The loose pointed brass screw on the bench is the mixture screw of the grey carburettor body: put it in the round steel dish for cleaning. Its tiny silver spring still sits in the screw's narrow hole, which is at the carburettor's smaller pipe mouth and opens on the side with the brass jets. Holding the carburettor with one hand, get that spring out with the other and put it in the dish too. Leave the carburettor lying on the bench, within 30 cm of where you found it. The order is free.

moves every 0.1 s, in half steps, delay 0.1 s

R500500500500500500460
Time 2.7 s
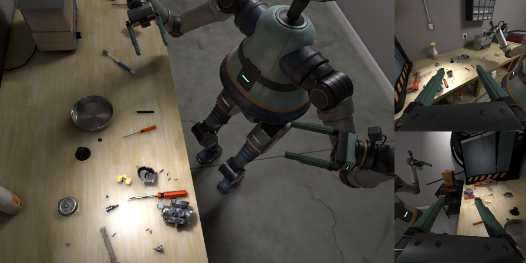C559 R483650410535522409409532473080e500691491 L574636330408525530530495595080e652686330

R506514481507506501460
R513536451521516502460
R518550432530520502460
R518552429531522503460
R517552430531524503464e481488473
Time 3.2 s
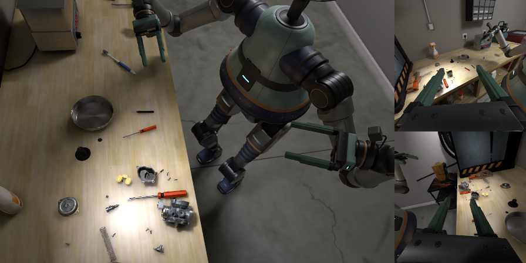C559 R487659397523540411406534491040e498690490 L574636330408525530530495595080e652686330

R518552432531524503500e478488458
R518552432531524503500e476486445
R518552432531524503500e477484434
R517550433531522503500e481484424
R517550433531522503500
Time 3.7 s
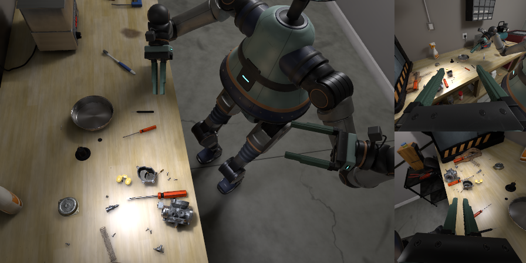C559 R493674376502567426407528523013e492686474 L574636330408525530530495595080e652686330

R519550435531524503500
R520550436531524503500
R520548436531522503500
R522548434530522502500e501456412
R520548436529522503500e498442419
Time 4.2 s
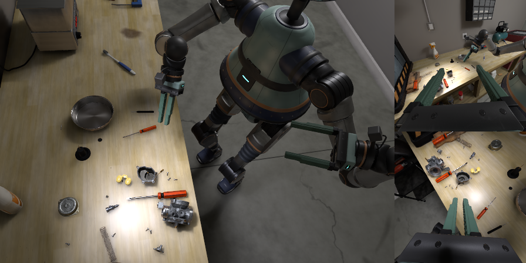C559 R498688358487586450414515549013e491678449 L574636330408525530530495595080e652686330

R517548436529524503500e506436416
R516554438529522503500e523448414
R514560441526518501500
R504568451518512500500
R493574465508506499500
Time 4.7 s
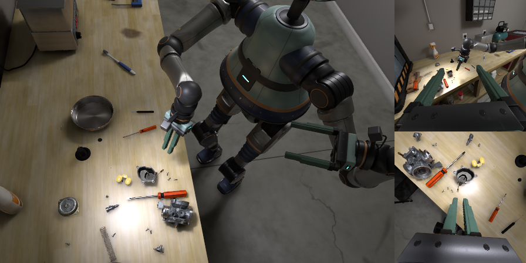C559 R501702344478594473423500564013e498667428 L574636330408525530530495595080e652686330

R490558481
R495526493
hold
R500500500
hold
R497510495
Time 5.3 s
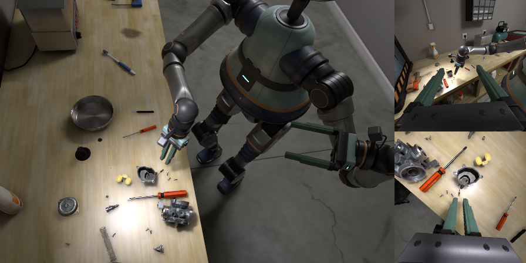C559 R500709342478594474423500564013e500669427 L574636330408525530530495595080e652686330

R490524487
R487532481
R487534481
R492534485
R495532493
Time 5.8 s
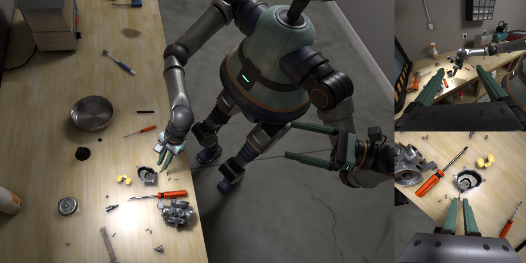C559 R497716338478594474423500564013e502670424 L574636330408525530530495595080e652686330

R498522499
R500510500
hold
hold
R500500500
R500504500
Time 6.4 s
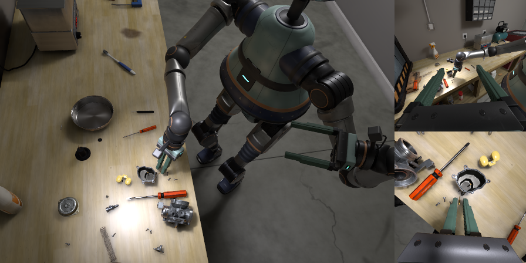C559 R497720337478594474423500564013e503671425 L574636330408525530530495595080e652686330

R500510500
R500512500
R500512500
R500512500
R500512500
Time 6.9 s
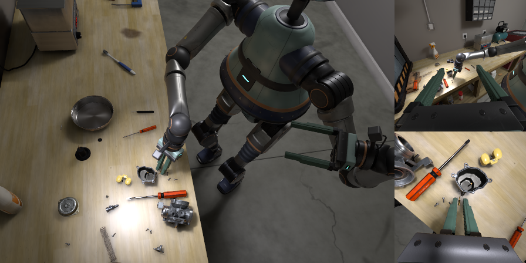C559 R497723337478594474423500564013e503672425 L574636330408525530530495595080e652686330

R502512501
R500500500
hold
hold
hold
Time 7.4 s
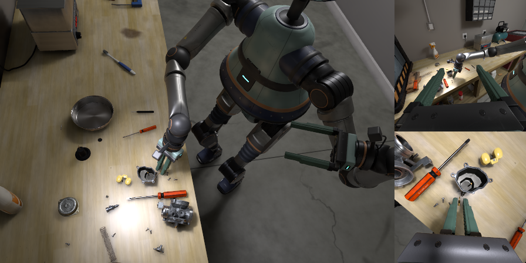C559 R497723337478594474423500564013e503672425 L574636330408525530530495595080e652686330

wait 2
R501500498500500500487
R504498498500500503500
hold
R500500500500500500500
hold
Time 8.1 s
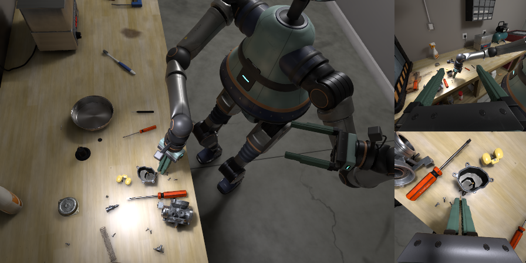C559 R497723337478594474423500564005e504672424 L574636330408525530530495595080e652686330

hold
hold
R503466503
R505432504
R505418507
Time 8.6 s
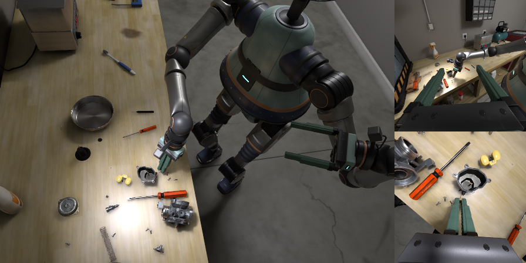C559 R498716337478594473423500564005e502670424 L574636330408525530530495595080e652686330

R499422510
R479430524500504500500
R455442538500506500500
R432466552500508500500
R417488561501510498500
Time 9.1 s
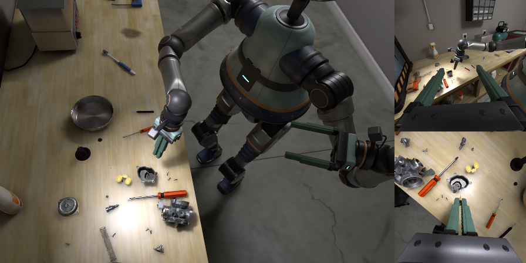C559 R487699347476594475427500568005e494664430 L574636330408525530530495595080e652686330

R410500563501510498500
R410500563500510500500e469508558
R412500564500510500500
R412500564502510501500
R410500563502512501500
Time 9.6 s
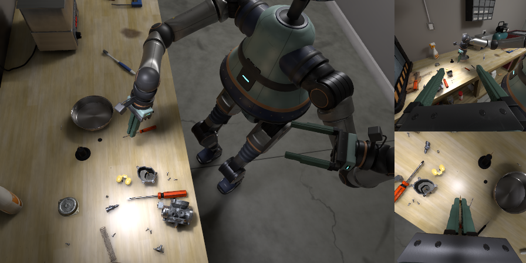C559 R465700363475594477433500574005e486664445 L574636330408525530530495595080e652686330

R409498564499512502500
R410498563499510502500
R410500563500510500500
R411498561500510500500
R413502563500510500500
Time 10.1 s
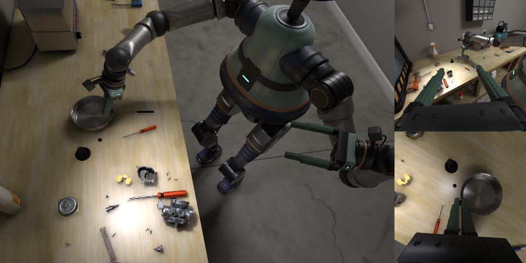C559 R438699381472594480441500581005e481662457 L574636330408525530530495595080e652686330

R418514559499510502500
R429530550500508503500
R456548531502506501500
R479560516
R493564505
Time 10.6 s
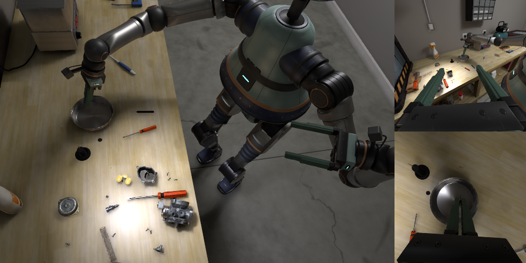C559 R425709390471594482446500584005e481663462 L574636330408525530530495595080e652686330

R499560502
R500538500
hold
R500500500
hold
hold
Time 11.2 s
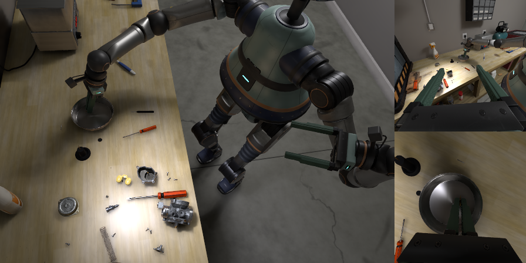C559 R425717391471594482446499584005e482666462 L574636330408525530530495595080e652686330

R500504500
R500508500
R500510500
R500510500
R500510500
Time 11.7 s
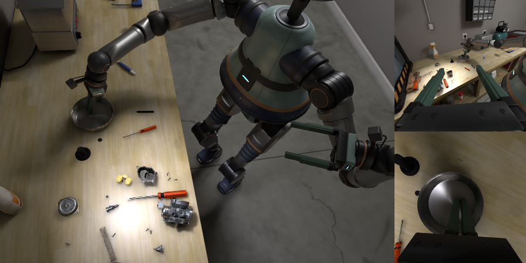C559 R425719391471594482446500584005e482667462 L574636330408525530530495595080e652686330

R500512500
R500512500
R500500500
hold
hold
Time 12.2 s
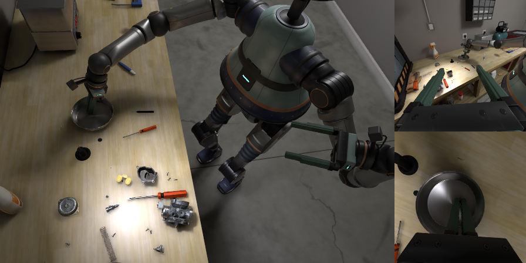C559 R425720391471594482446499584005e482667462 L574636330408525530530495595080e652686330

hold
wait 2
R500500500500500500515 L479524485499500489500
L456550468498498475500
L447560460498498472500
R500494500 L450558460498498472500
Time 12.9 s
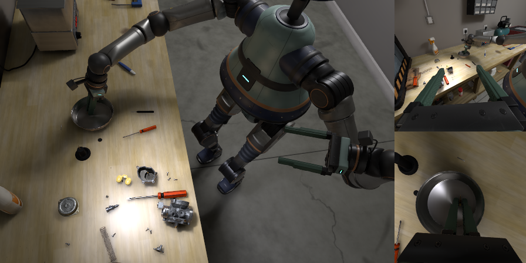C559 R425720391471594482446499584020e482667462 L567644325412538530529492595080e654680327

R501462498 L451558461496498471500
R500426500 L450558460496498471500
R501410498499496502500 L451556461498496472500
R507414495498492506500 L453556463498496472500
R511432493495484512500 L454554464496498473500
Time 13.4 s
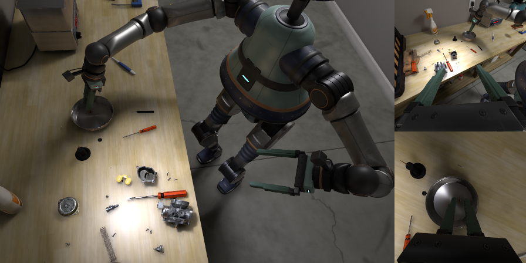C559 R425705390470593480444499583020e480661463 L555658316424559528525487596080e656661317

R513452490496478517500 L460548466497498476500
R516468490496476517500 L463546466498496477500e483332483
R518474489494474519500 L461548462498496475500e449330486
R518480489493474520500 L454552461496496473500e414366484
R520484486495472522500 L451554461496498473500e395406485
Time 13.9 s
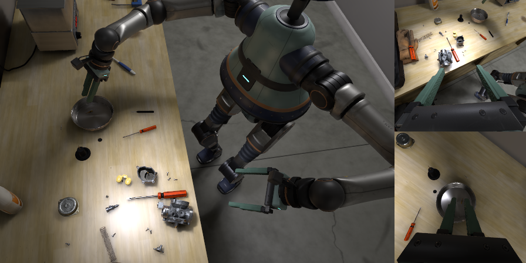C559 R429693388460586469428492569020e479661472 L544672306440576525520484597080e645621312

R521486484495470522500 L453554460496498473500
R520486486493470523500 L451556461496498473500
R522490487493470523500 L452556467498498475500
R523490485493470523500 L458554475498498480500
R523492485495470522500 L468550486499498486500
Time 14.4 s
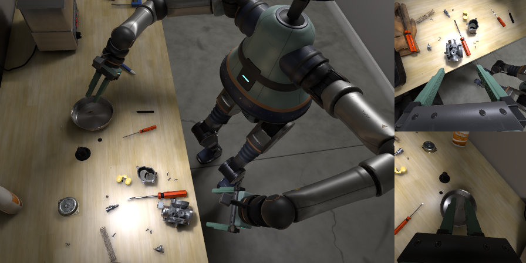C559 R435690384454574452415479548020e481664482 L531687297461589523514482597080e615612309

R524492487495470522500 L475546495499498492500
R524494487493470523500 L480544502498500496500
R524492487493470523500 L482542506
R520492488494474519500 L486536507
R511496493497486510500 L493520505
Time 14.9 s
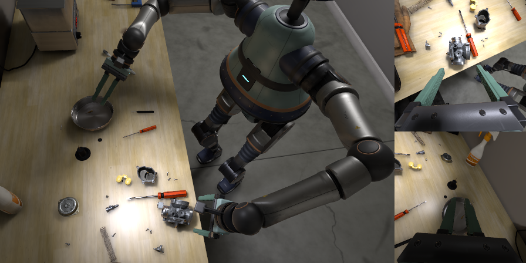C559 R442688380455561435411462526020e483665490 L524699296466592522513482597080e605616309

hold
hold
hold
hold
L493518505494498500500
L484536510492498501500
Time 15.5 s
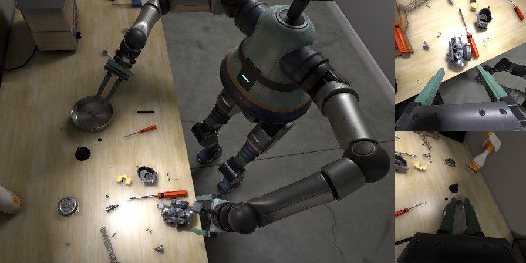C559 R443687380456559433411460523020e483665490 L523702297465592520513483598080e604616309

L481546513492500501500
L484544510494500500500
L484542510496500502500
L485538508
L486536507
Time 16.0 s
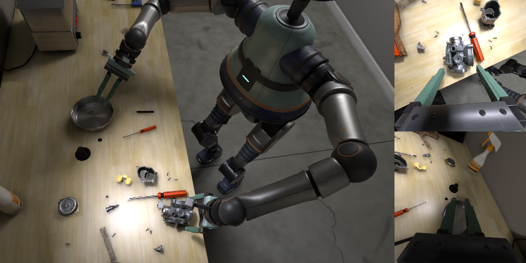C559 R443687380456559433411460523020e483665490 L519714300465592516513488598080e597620309

L489532507e471508507
L489526507e467498511
L493520505e471494512
L497512503
hold
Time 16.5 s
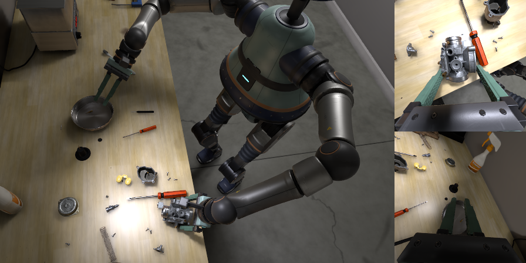C559 R443687380456559433411460523020e483665490 L516720302465592516513488598080e590621311

hold
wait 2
L500500500500500500497
hold
L500500500500500500497
L500500500500500500497
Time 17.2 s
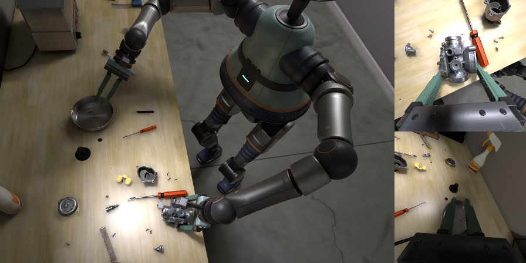C559 R443687380456559433411460523020e483665490 L516720302465592516513488598076e590621311

L500500500500500500497
L500500500500500500497
L500500500500500500497
L500500500500500500497
hold
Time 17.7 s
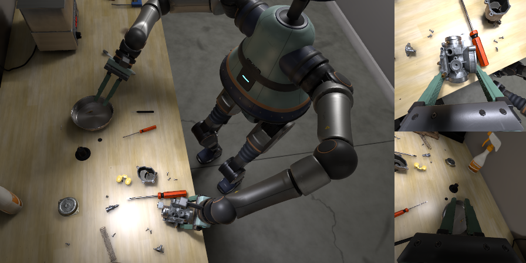C559 R443687380456559433411460523020e483665490 L516720302465592516513488598071e591621311

hold
hold
hold
hold
hold
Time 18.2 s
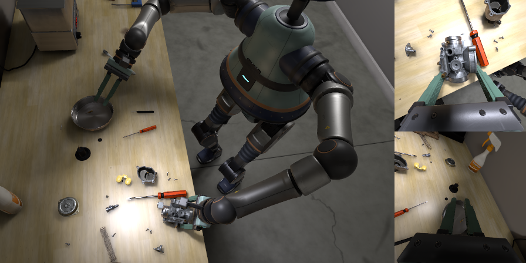C559 R443687380456559433411460523020e483665490 L516720302465592516513488598071e591621311

hold
R511494493496488507480 L500486500489500501490e503480505
R522490487493474518500 L499470502479500500490e511462509
R526488485492468522500 L497456503475500502490e515456510
R527486484492470522500 L498452506478502505500e518460510
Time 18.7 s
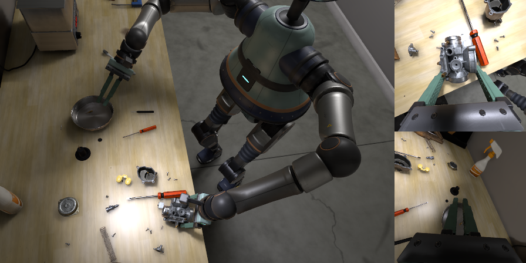C559 R446685378461552424413451511000e484665493 L517715302465593504513501599070e592615313

R527486484492470522500 L502446504482504506500e530468505
R529486485492470522500 L502434504488506505500e542476497
R527486486492470522500 L503428503496510505500e549486492
R529488485492470522500 L505428507500512506500e549492492
R529488485492468522500 L503430515502516507500
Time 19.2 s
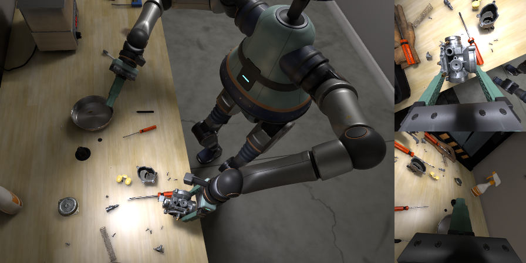C559 R453682374473540412423436494000e485664497 L517701303462592498518510598070e603609312

R530486486493468520500 L499434526502520510500
R527486486493470520500 L497452537505522512500
R527488486492470522500 L495470543507524514500
R529490488492470522500 L494482547507522516500
R532488487492468522500 L492486546509520518500e523516491
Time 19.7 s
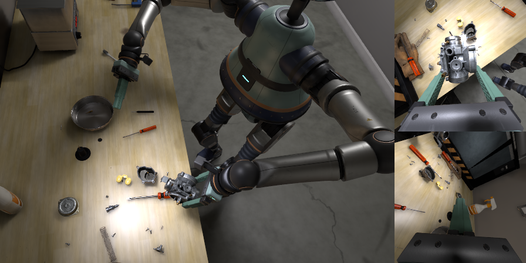C559 R461679370492530405441422480000e484662497 L517688311454588509536509593070e612610310

R533488486492468522500 L494488545509520518500
R532488487492468522500 L495490543510520516500
R532490487492468522500 L494492542511520518500
R532490487492470522500 L495494540513518519500
R532490487492470522500 L496496539513518519500e513528490
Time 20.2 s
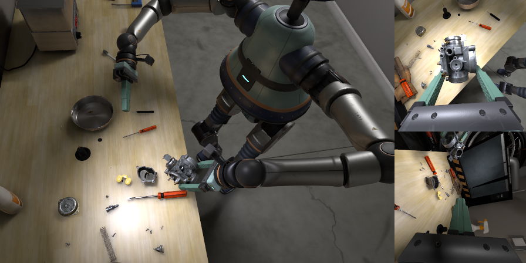C559 R470676366517523404467410473000e485670491 L515686325443577529553508584070e617618307

R530490489492470522500 L497496537513518519500e509526492
R532490490492470522500 L496498536513516519500e509528492
R533490489492468522500 L496500536514516517500e505534491
R532490487492468522500 L497500534516516519500e504532493
R532494487492470522500 L498500533516516519500e501532493
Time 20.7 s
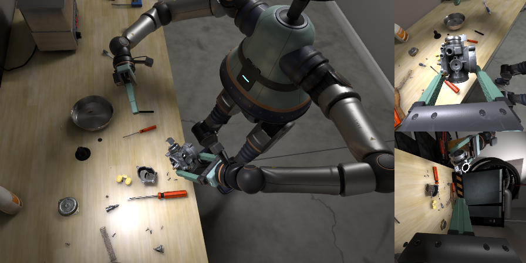C559 R478673364538521410492404474000e485673481 L514687334439564545564507577070e618625305

R534492484492470522500 L498502533517514517500e493518496
R537492481492470522500 L498502533517514517500e482500500
R541498477493472520500 L498502533517514517500e473496501
R541502470494476519500 L498502533517516517500e463490503
R541508461497484510500 L500504531517514517500e456490505
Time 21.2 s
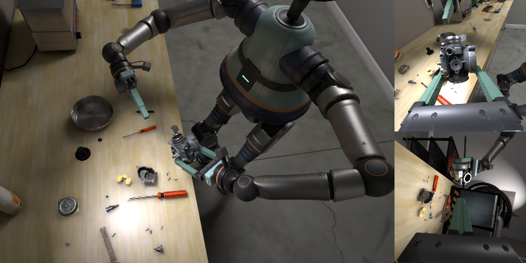C559 R488672357557525422519403483000e484672468 L514688343438544565574506567070e613626305

R536514460 L498500527517512517500e455488507
R522508474 L497498516e469490505
R508502491 L498496506505502504500e487498502
R501500498499500502500 L502496501
hold
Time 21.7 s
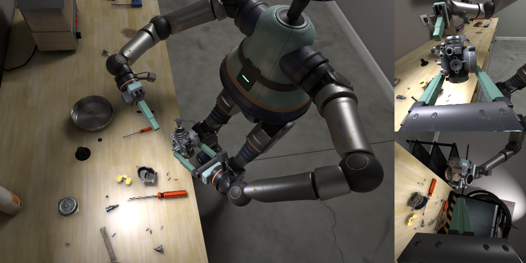C559 R493674352559525424521403484000e485673463 L513689347439534572577507563070e606624306

hold
R498496496505510488516 L513484482494494495500
R495494490511520478500 L527472462489486491500
R496494489512524473500 L533466455489482488500
R495494488510522472500 L535468456488482487500
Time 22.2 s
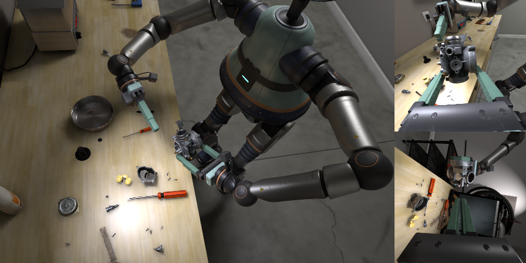C559 R493673350553523418506403477016e485674465 L518684341435543563572506569070e614617307

R493494486510522472500 L533470455489482485500
R494494485512524473500 L533474455490482487500
R497496485512524473500 L534478453492484485500
R498496480509522474500 L536480454490484484500e518446531
R499498476509522474500 L535482456491484482500e513444534
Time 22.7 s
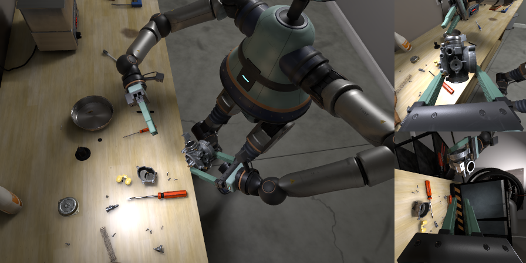C559 R492672346542520411479407469016e484673468 L526679329433556549562504579070e624603314

R500498472512524473500 L535482456491482482500
R503500469512524473500 L536482454493482484500
R504500464510524472500 L537482453493482484500e517468530
R505502460510524472500 L537484453493484484500e518476525
R508502457512524473500 L536484454493484484500e516478524
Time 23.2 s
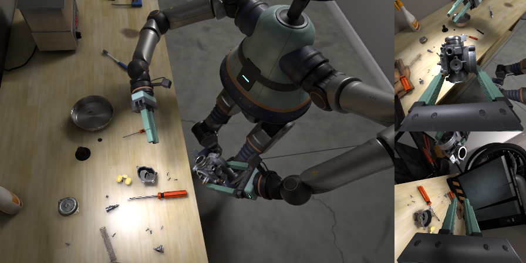C559 R492672337527521406450420468016e482667465 L536674317437570534548502588070e628592323

R508504457512522473500 L535484456493484484500e512478523
R508504457509522474500 L536484457492482485500e509478523
R509506458510522472500 L536484457492482485500e508480522
R512504458510522472500 L536484457493484484500e506484521
R509508455512524471500 L537482456493484484500e504486519
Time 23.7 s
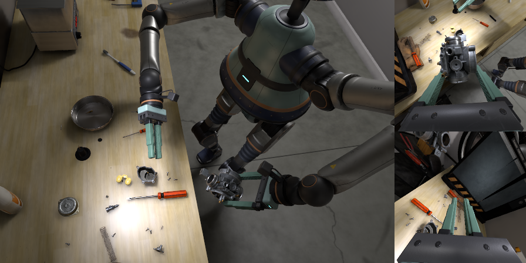C559 R495673325514526404427438473016e481658454 L546671305445581519534502594070e630586329

R506508455512526471500 L537484456493482484500e503486518
R508506457512524473500 L539482454493482484500e501486517
R506508458512524473500 L539484457493484484500e500490513
R509508458510524472500 L536482457492484485500e501492511
R509508458510524472500 L535482459492484485500e499494510
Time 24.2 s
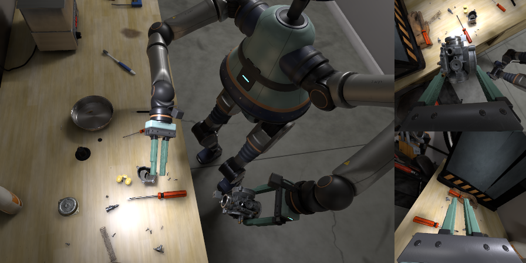C559 R498675313500535406409461485016e489665439 L556667293457590505519504598070e630583333

R511506457511524475500 L525486474495490490500e500496506
R511506457511522475500
R512506458510522472500
R512506458510524472500 L500498500
R511506459511524475500
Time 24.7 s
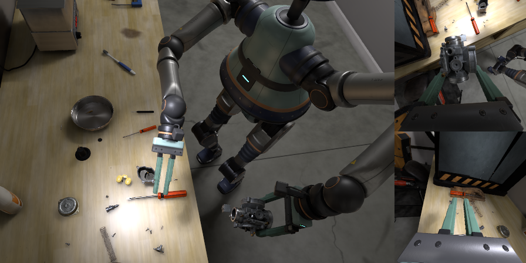C559 R501677300490547412401489506016e500664423 L560665288463593500513506599070e630583334

R512506461511522475500
R508504475506514484500
hold
hold
hold
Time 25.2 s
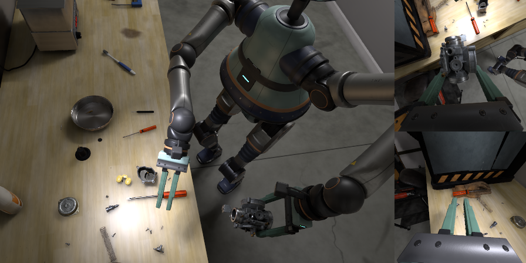C559 R503678294487553416401501516016e507660416 L560665288463593500513506599070e630583334

hold
R502502501 L502498501
R502512501e501512498 L500508503e502512501
R500526500e501526498 L499522502e502526501
R500538500e501538498 L500536500e502538501
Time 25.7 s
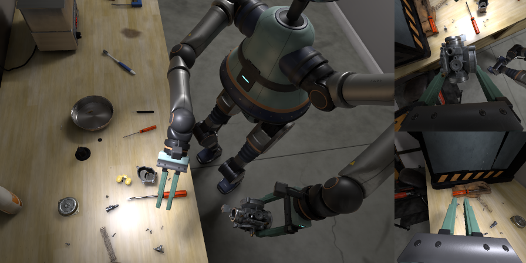C559 R503681294487553416401500516016e507663416 L560668288463593500513506599070e630585334

R500546500e501544498 L500544500e501542498
R499548502e502544501 L502546501e503544497
R500544500e500540500 L500540500e504542498
R500538500e500538500 L500536500e503540500
R502538501e501540498 L500536500e502540501
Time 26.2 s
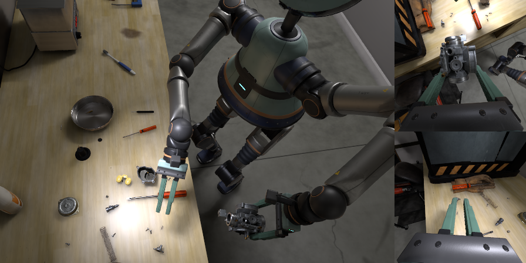C559 R503693294487552416401500516016e507674416 L560681288463593500513505599070e630597333

R500538503e501540498 L500534500e503540503
R500538500e500540500 L500534500e503540503
R500538500e501538498 L499536502e504542501
R500542500e501540498 L500538500e503542500
R499540502e500540500 L502536501e504540501
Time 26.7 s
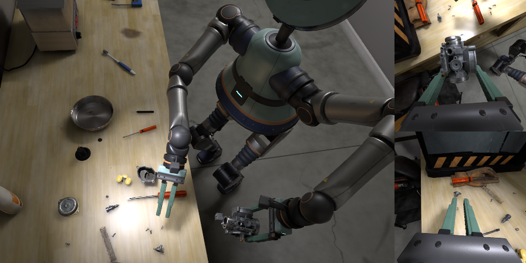C559 R503706294487553416401500516016e507685416 L560693288463593500513506599070e630608333

R499538502e500538500 L502532501e503540503
R502526501e500534497 L500524500e503538505
R502514501e500520497 L500512500e502526504
Re501506498 Le503510503
hold
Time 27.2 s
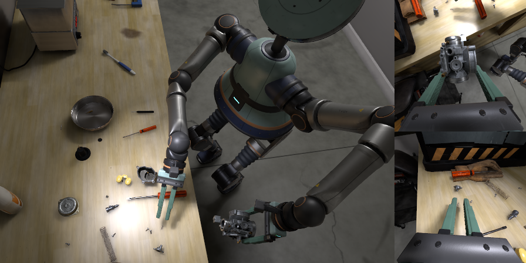C559 R503710294487552416401500516016e507693416 L560698288463593500513506599070e630615334

hold
R500502500
hold
R501508493500502500500
R500522482e514486483
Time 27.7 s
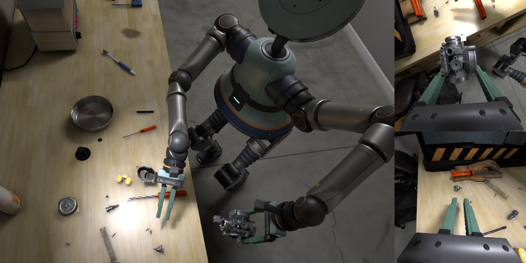C559 R503712293486553416401501517016e508693415 L560698288463593500513506599070e630615334

R501530474500504500500e522482477
R499530476500506500500e530490473
R501528483
R501526490
R500520497
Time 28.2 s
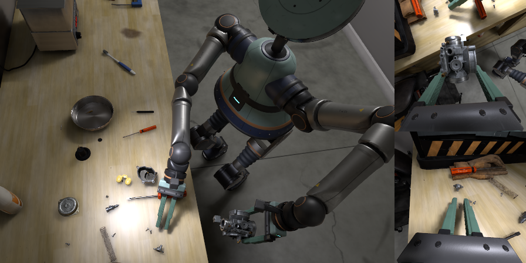C559 R503719288484553417402501519016e514691410 L560698288463593500513506599070e630615334

hold
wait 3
R500500500
R500506500
R500510500
R500512500
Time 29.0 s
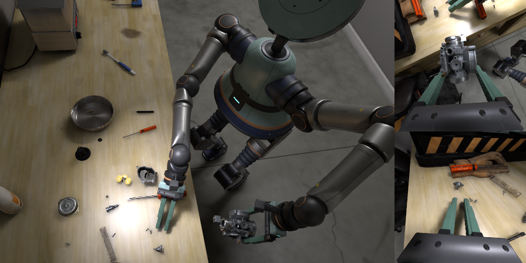C559 R503721288484553417402501519016e515691410 L560698288463593500513506599070e630615334

R500510500
R500510500
R500500500
hold
hold
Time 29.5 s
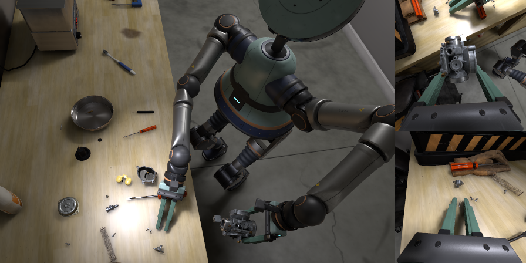C559 R503722288484553416402500519016e515692410 L560698288463593500513506599070e630615334

hold
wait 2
R500500500500500500497
hold
R502500501500500500497
hold
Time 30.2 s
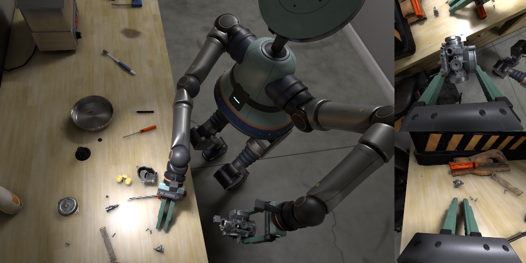C559 R503722288484553417402500519010e515692410 L560698288463593500513506599070e630615334

R500498500500500500497
hold
R500498500500500500497
hold
hold
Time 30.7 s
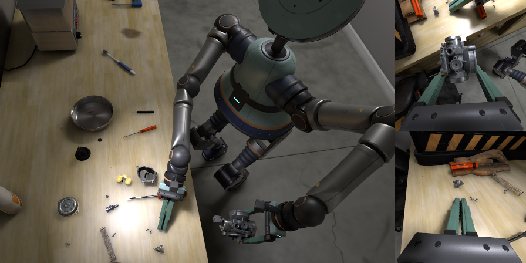C559 R503722288484553417402500519004e515692410 L560698288463593500513506599070e630615334

R500500500500500500508
hold
hold
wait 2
R502484504
R502464507
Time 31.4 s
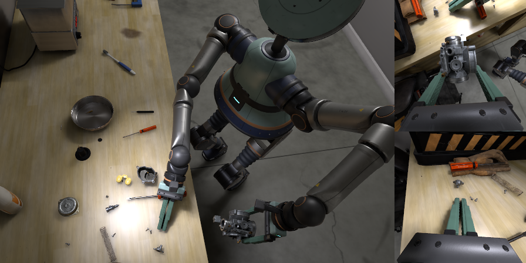C559 R503722288484553417402500519005e514691410 L560698288463593500513506599070e630615334

R503442515
R505430522
R501424530
R495428537503502497500
R475444557507508495500
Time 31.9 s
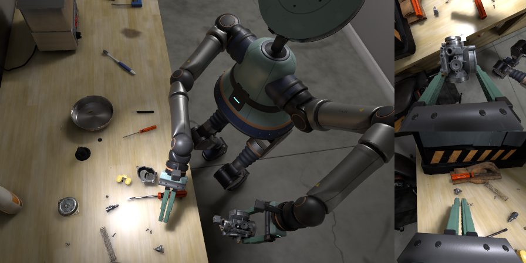C559 R503703295483553417402501520005e505686415 L560698288463593500513505599070e630615334

R455462577511514493500 L496496502
R438480589515518492500 L475496508504500501500e492510485
R432496592516520490500 L453498512507500501500e485518471
R428502594516520490500 L443500515508500499500e480524465
R430502595516520490500 L442498516508500499500e477526465
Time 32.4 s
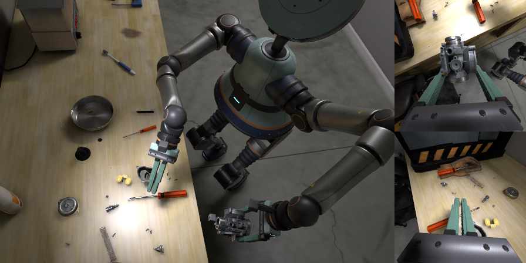C559 R489698316476563426406504534005e492684429 L553698290464593503513502599070e626618329

R429502597516522490500 L442496516509500502500e476528467
R431502594516520490500 L442496516509500502500e475530468
R431500594518520491500 L442496516509500502500e470530467
R430500595518520491500 L442496516509500502500e466530469
R431500594516520490500 L443496515507500501500e464532472
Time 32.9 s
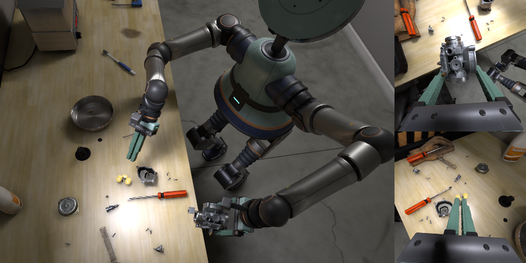C559 R469698341469575442415505552005e483682443 L537698294465593511513493599070e618626321

R433500595516520490500 L443498515508500499500e459534474
R433498595516520490500 L442500516509500502500e457532477
R433498595516520490500 L445504516509500502500e460534479
R433500595516522490500 L454514514506500502500e464534480
R432504592515520492500 L464524511504500501500e472532484
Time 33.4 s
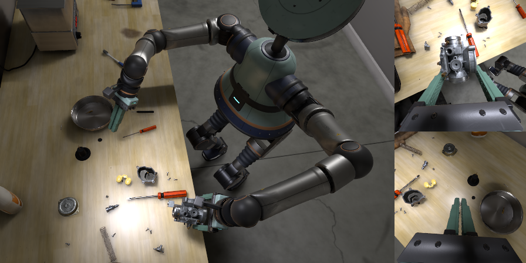C559 R449698369467587462428503570005e479679456 L521700299466592519513484598070e607635315

R439516582514516493500 L477532509
R447528568511514493500 L485534506
R460544547508510496500 L492538504500500503500
R471554528 L493538505
R480556514 L496534505
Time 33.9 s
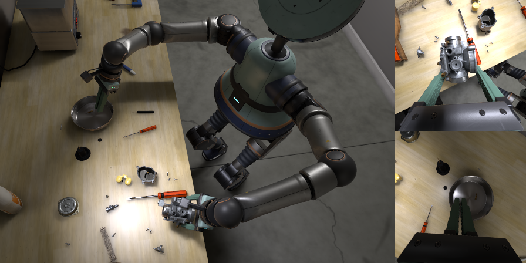C559 R436706384468591473436500577005e478681464 L517710300466592520513483598070e602640313

R487550510 L497530503
R493542505 L500526500
R497534500 L500522500
R500518500 L500510500
hold
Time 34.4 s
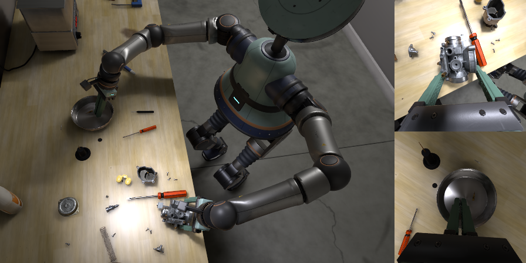C559 R434718386468591473436500577005e478686466 L516718301466592520513483598070e601642312

hold
L500496500
R500500500 L500498500
R500502500 L500500500
R500506500 L500504500
R500508500 L500506500
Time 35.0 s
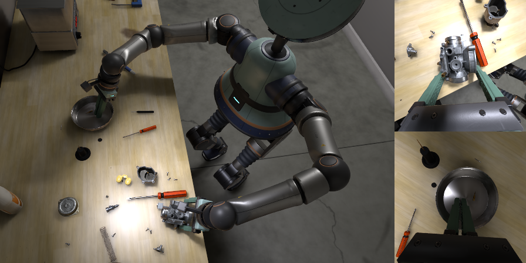C559 R434718386468591473436500577005e478686466 L516719301466592520513483598070e601643312

R500508500 L500506500
R500500500 L500496500
hold
L500496500
hold
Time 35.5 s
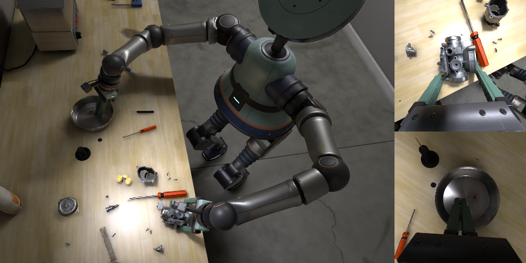C559 R434719386468591473436500577005e478687466 L516719301465592521513483598070e601643312

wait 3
R502502501 L500500500
R502504501
hold
hold
L502500501
hold
R500500500500500500525 L502504501501500498510
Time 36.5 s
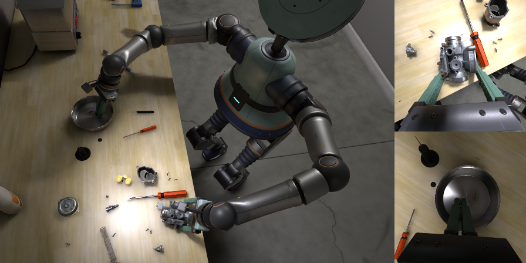C559 R434719386468591473436500577005e478687467 L516719301465591520513484598070e601643312

hold
hold
hold
hold
hold
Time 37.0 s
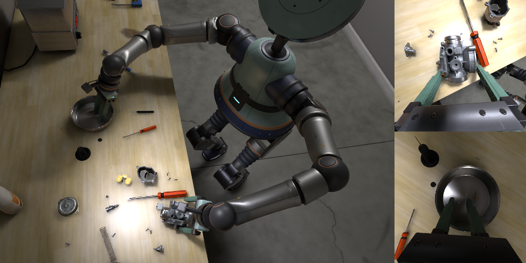C559 R434719386468591473436500577030e478687467 L516720301466592521513483598080e601643312

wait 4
R500496500 L501496498
R500482500 L507480495
R500464500 L512464492
R503442503 L516456490
R505428504 L518454489
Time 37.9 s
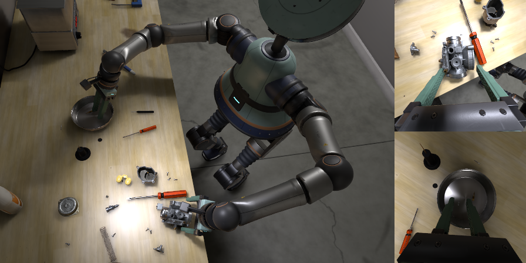C559 R434712386468591473436500577030e478683466 L519714299465592521513483598080e604641312

R507416504 L516452490
R509412505 L516448490
R508412506 L516436490
R508414506 L515426492
R508414506 L514420493
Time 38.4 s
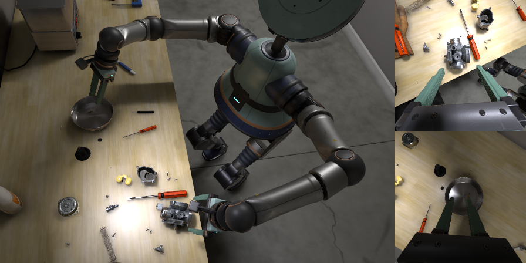C559 R436686388467591473436499577030e477671462 L523695297465592521513483598080e608636314

R509420505498500499500 L514424493
R505450504 L507454495
L501484498
R498500499
hold
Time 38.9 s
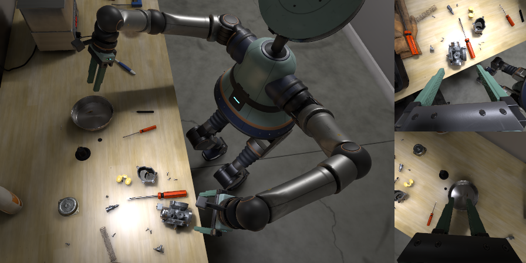C559 R437677389468591473436500577030e478664460 L525687296466592521513483598080e609633316

hold
hold
hold
hold
hold
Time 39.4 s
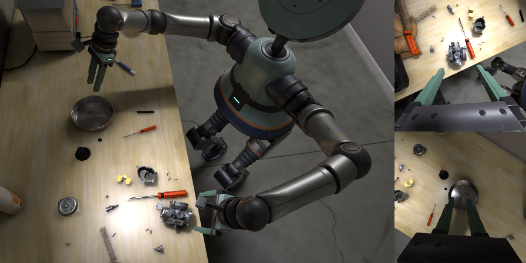C559 R437677389468591473436500577030e478664460 L525687296466592521513483598080e609633316

hold
hold
hold
hold
hold
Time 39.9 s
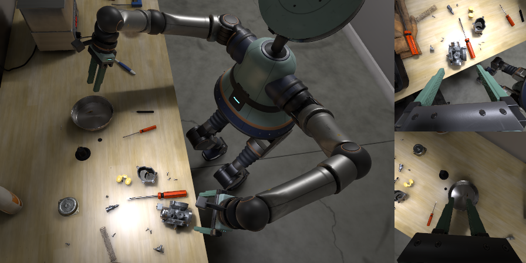C559 R437677389468591473436500577030e478664460 L525687296466592521513483598080e609633316

done
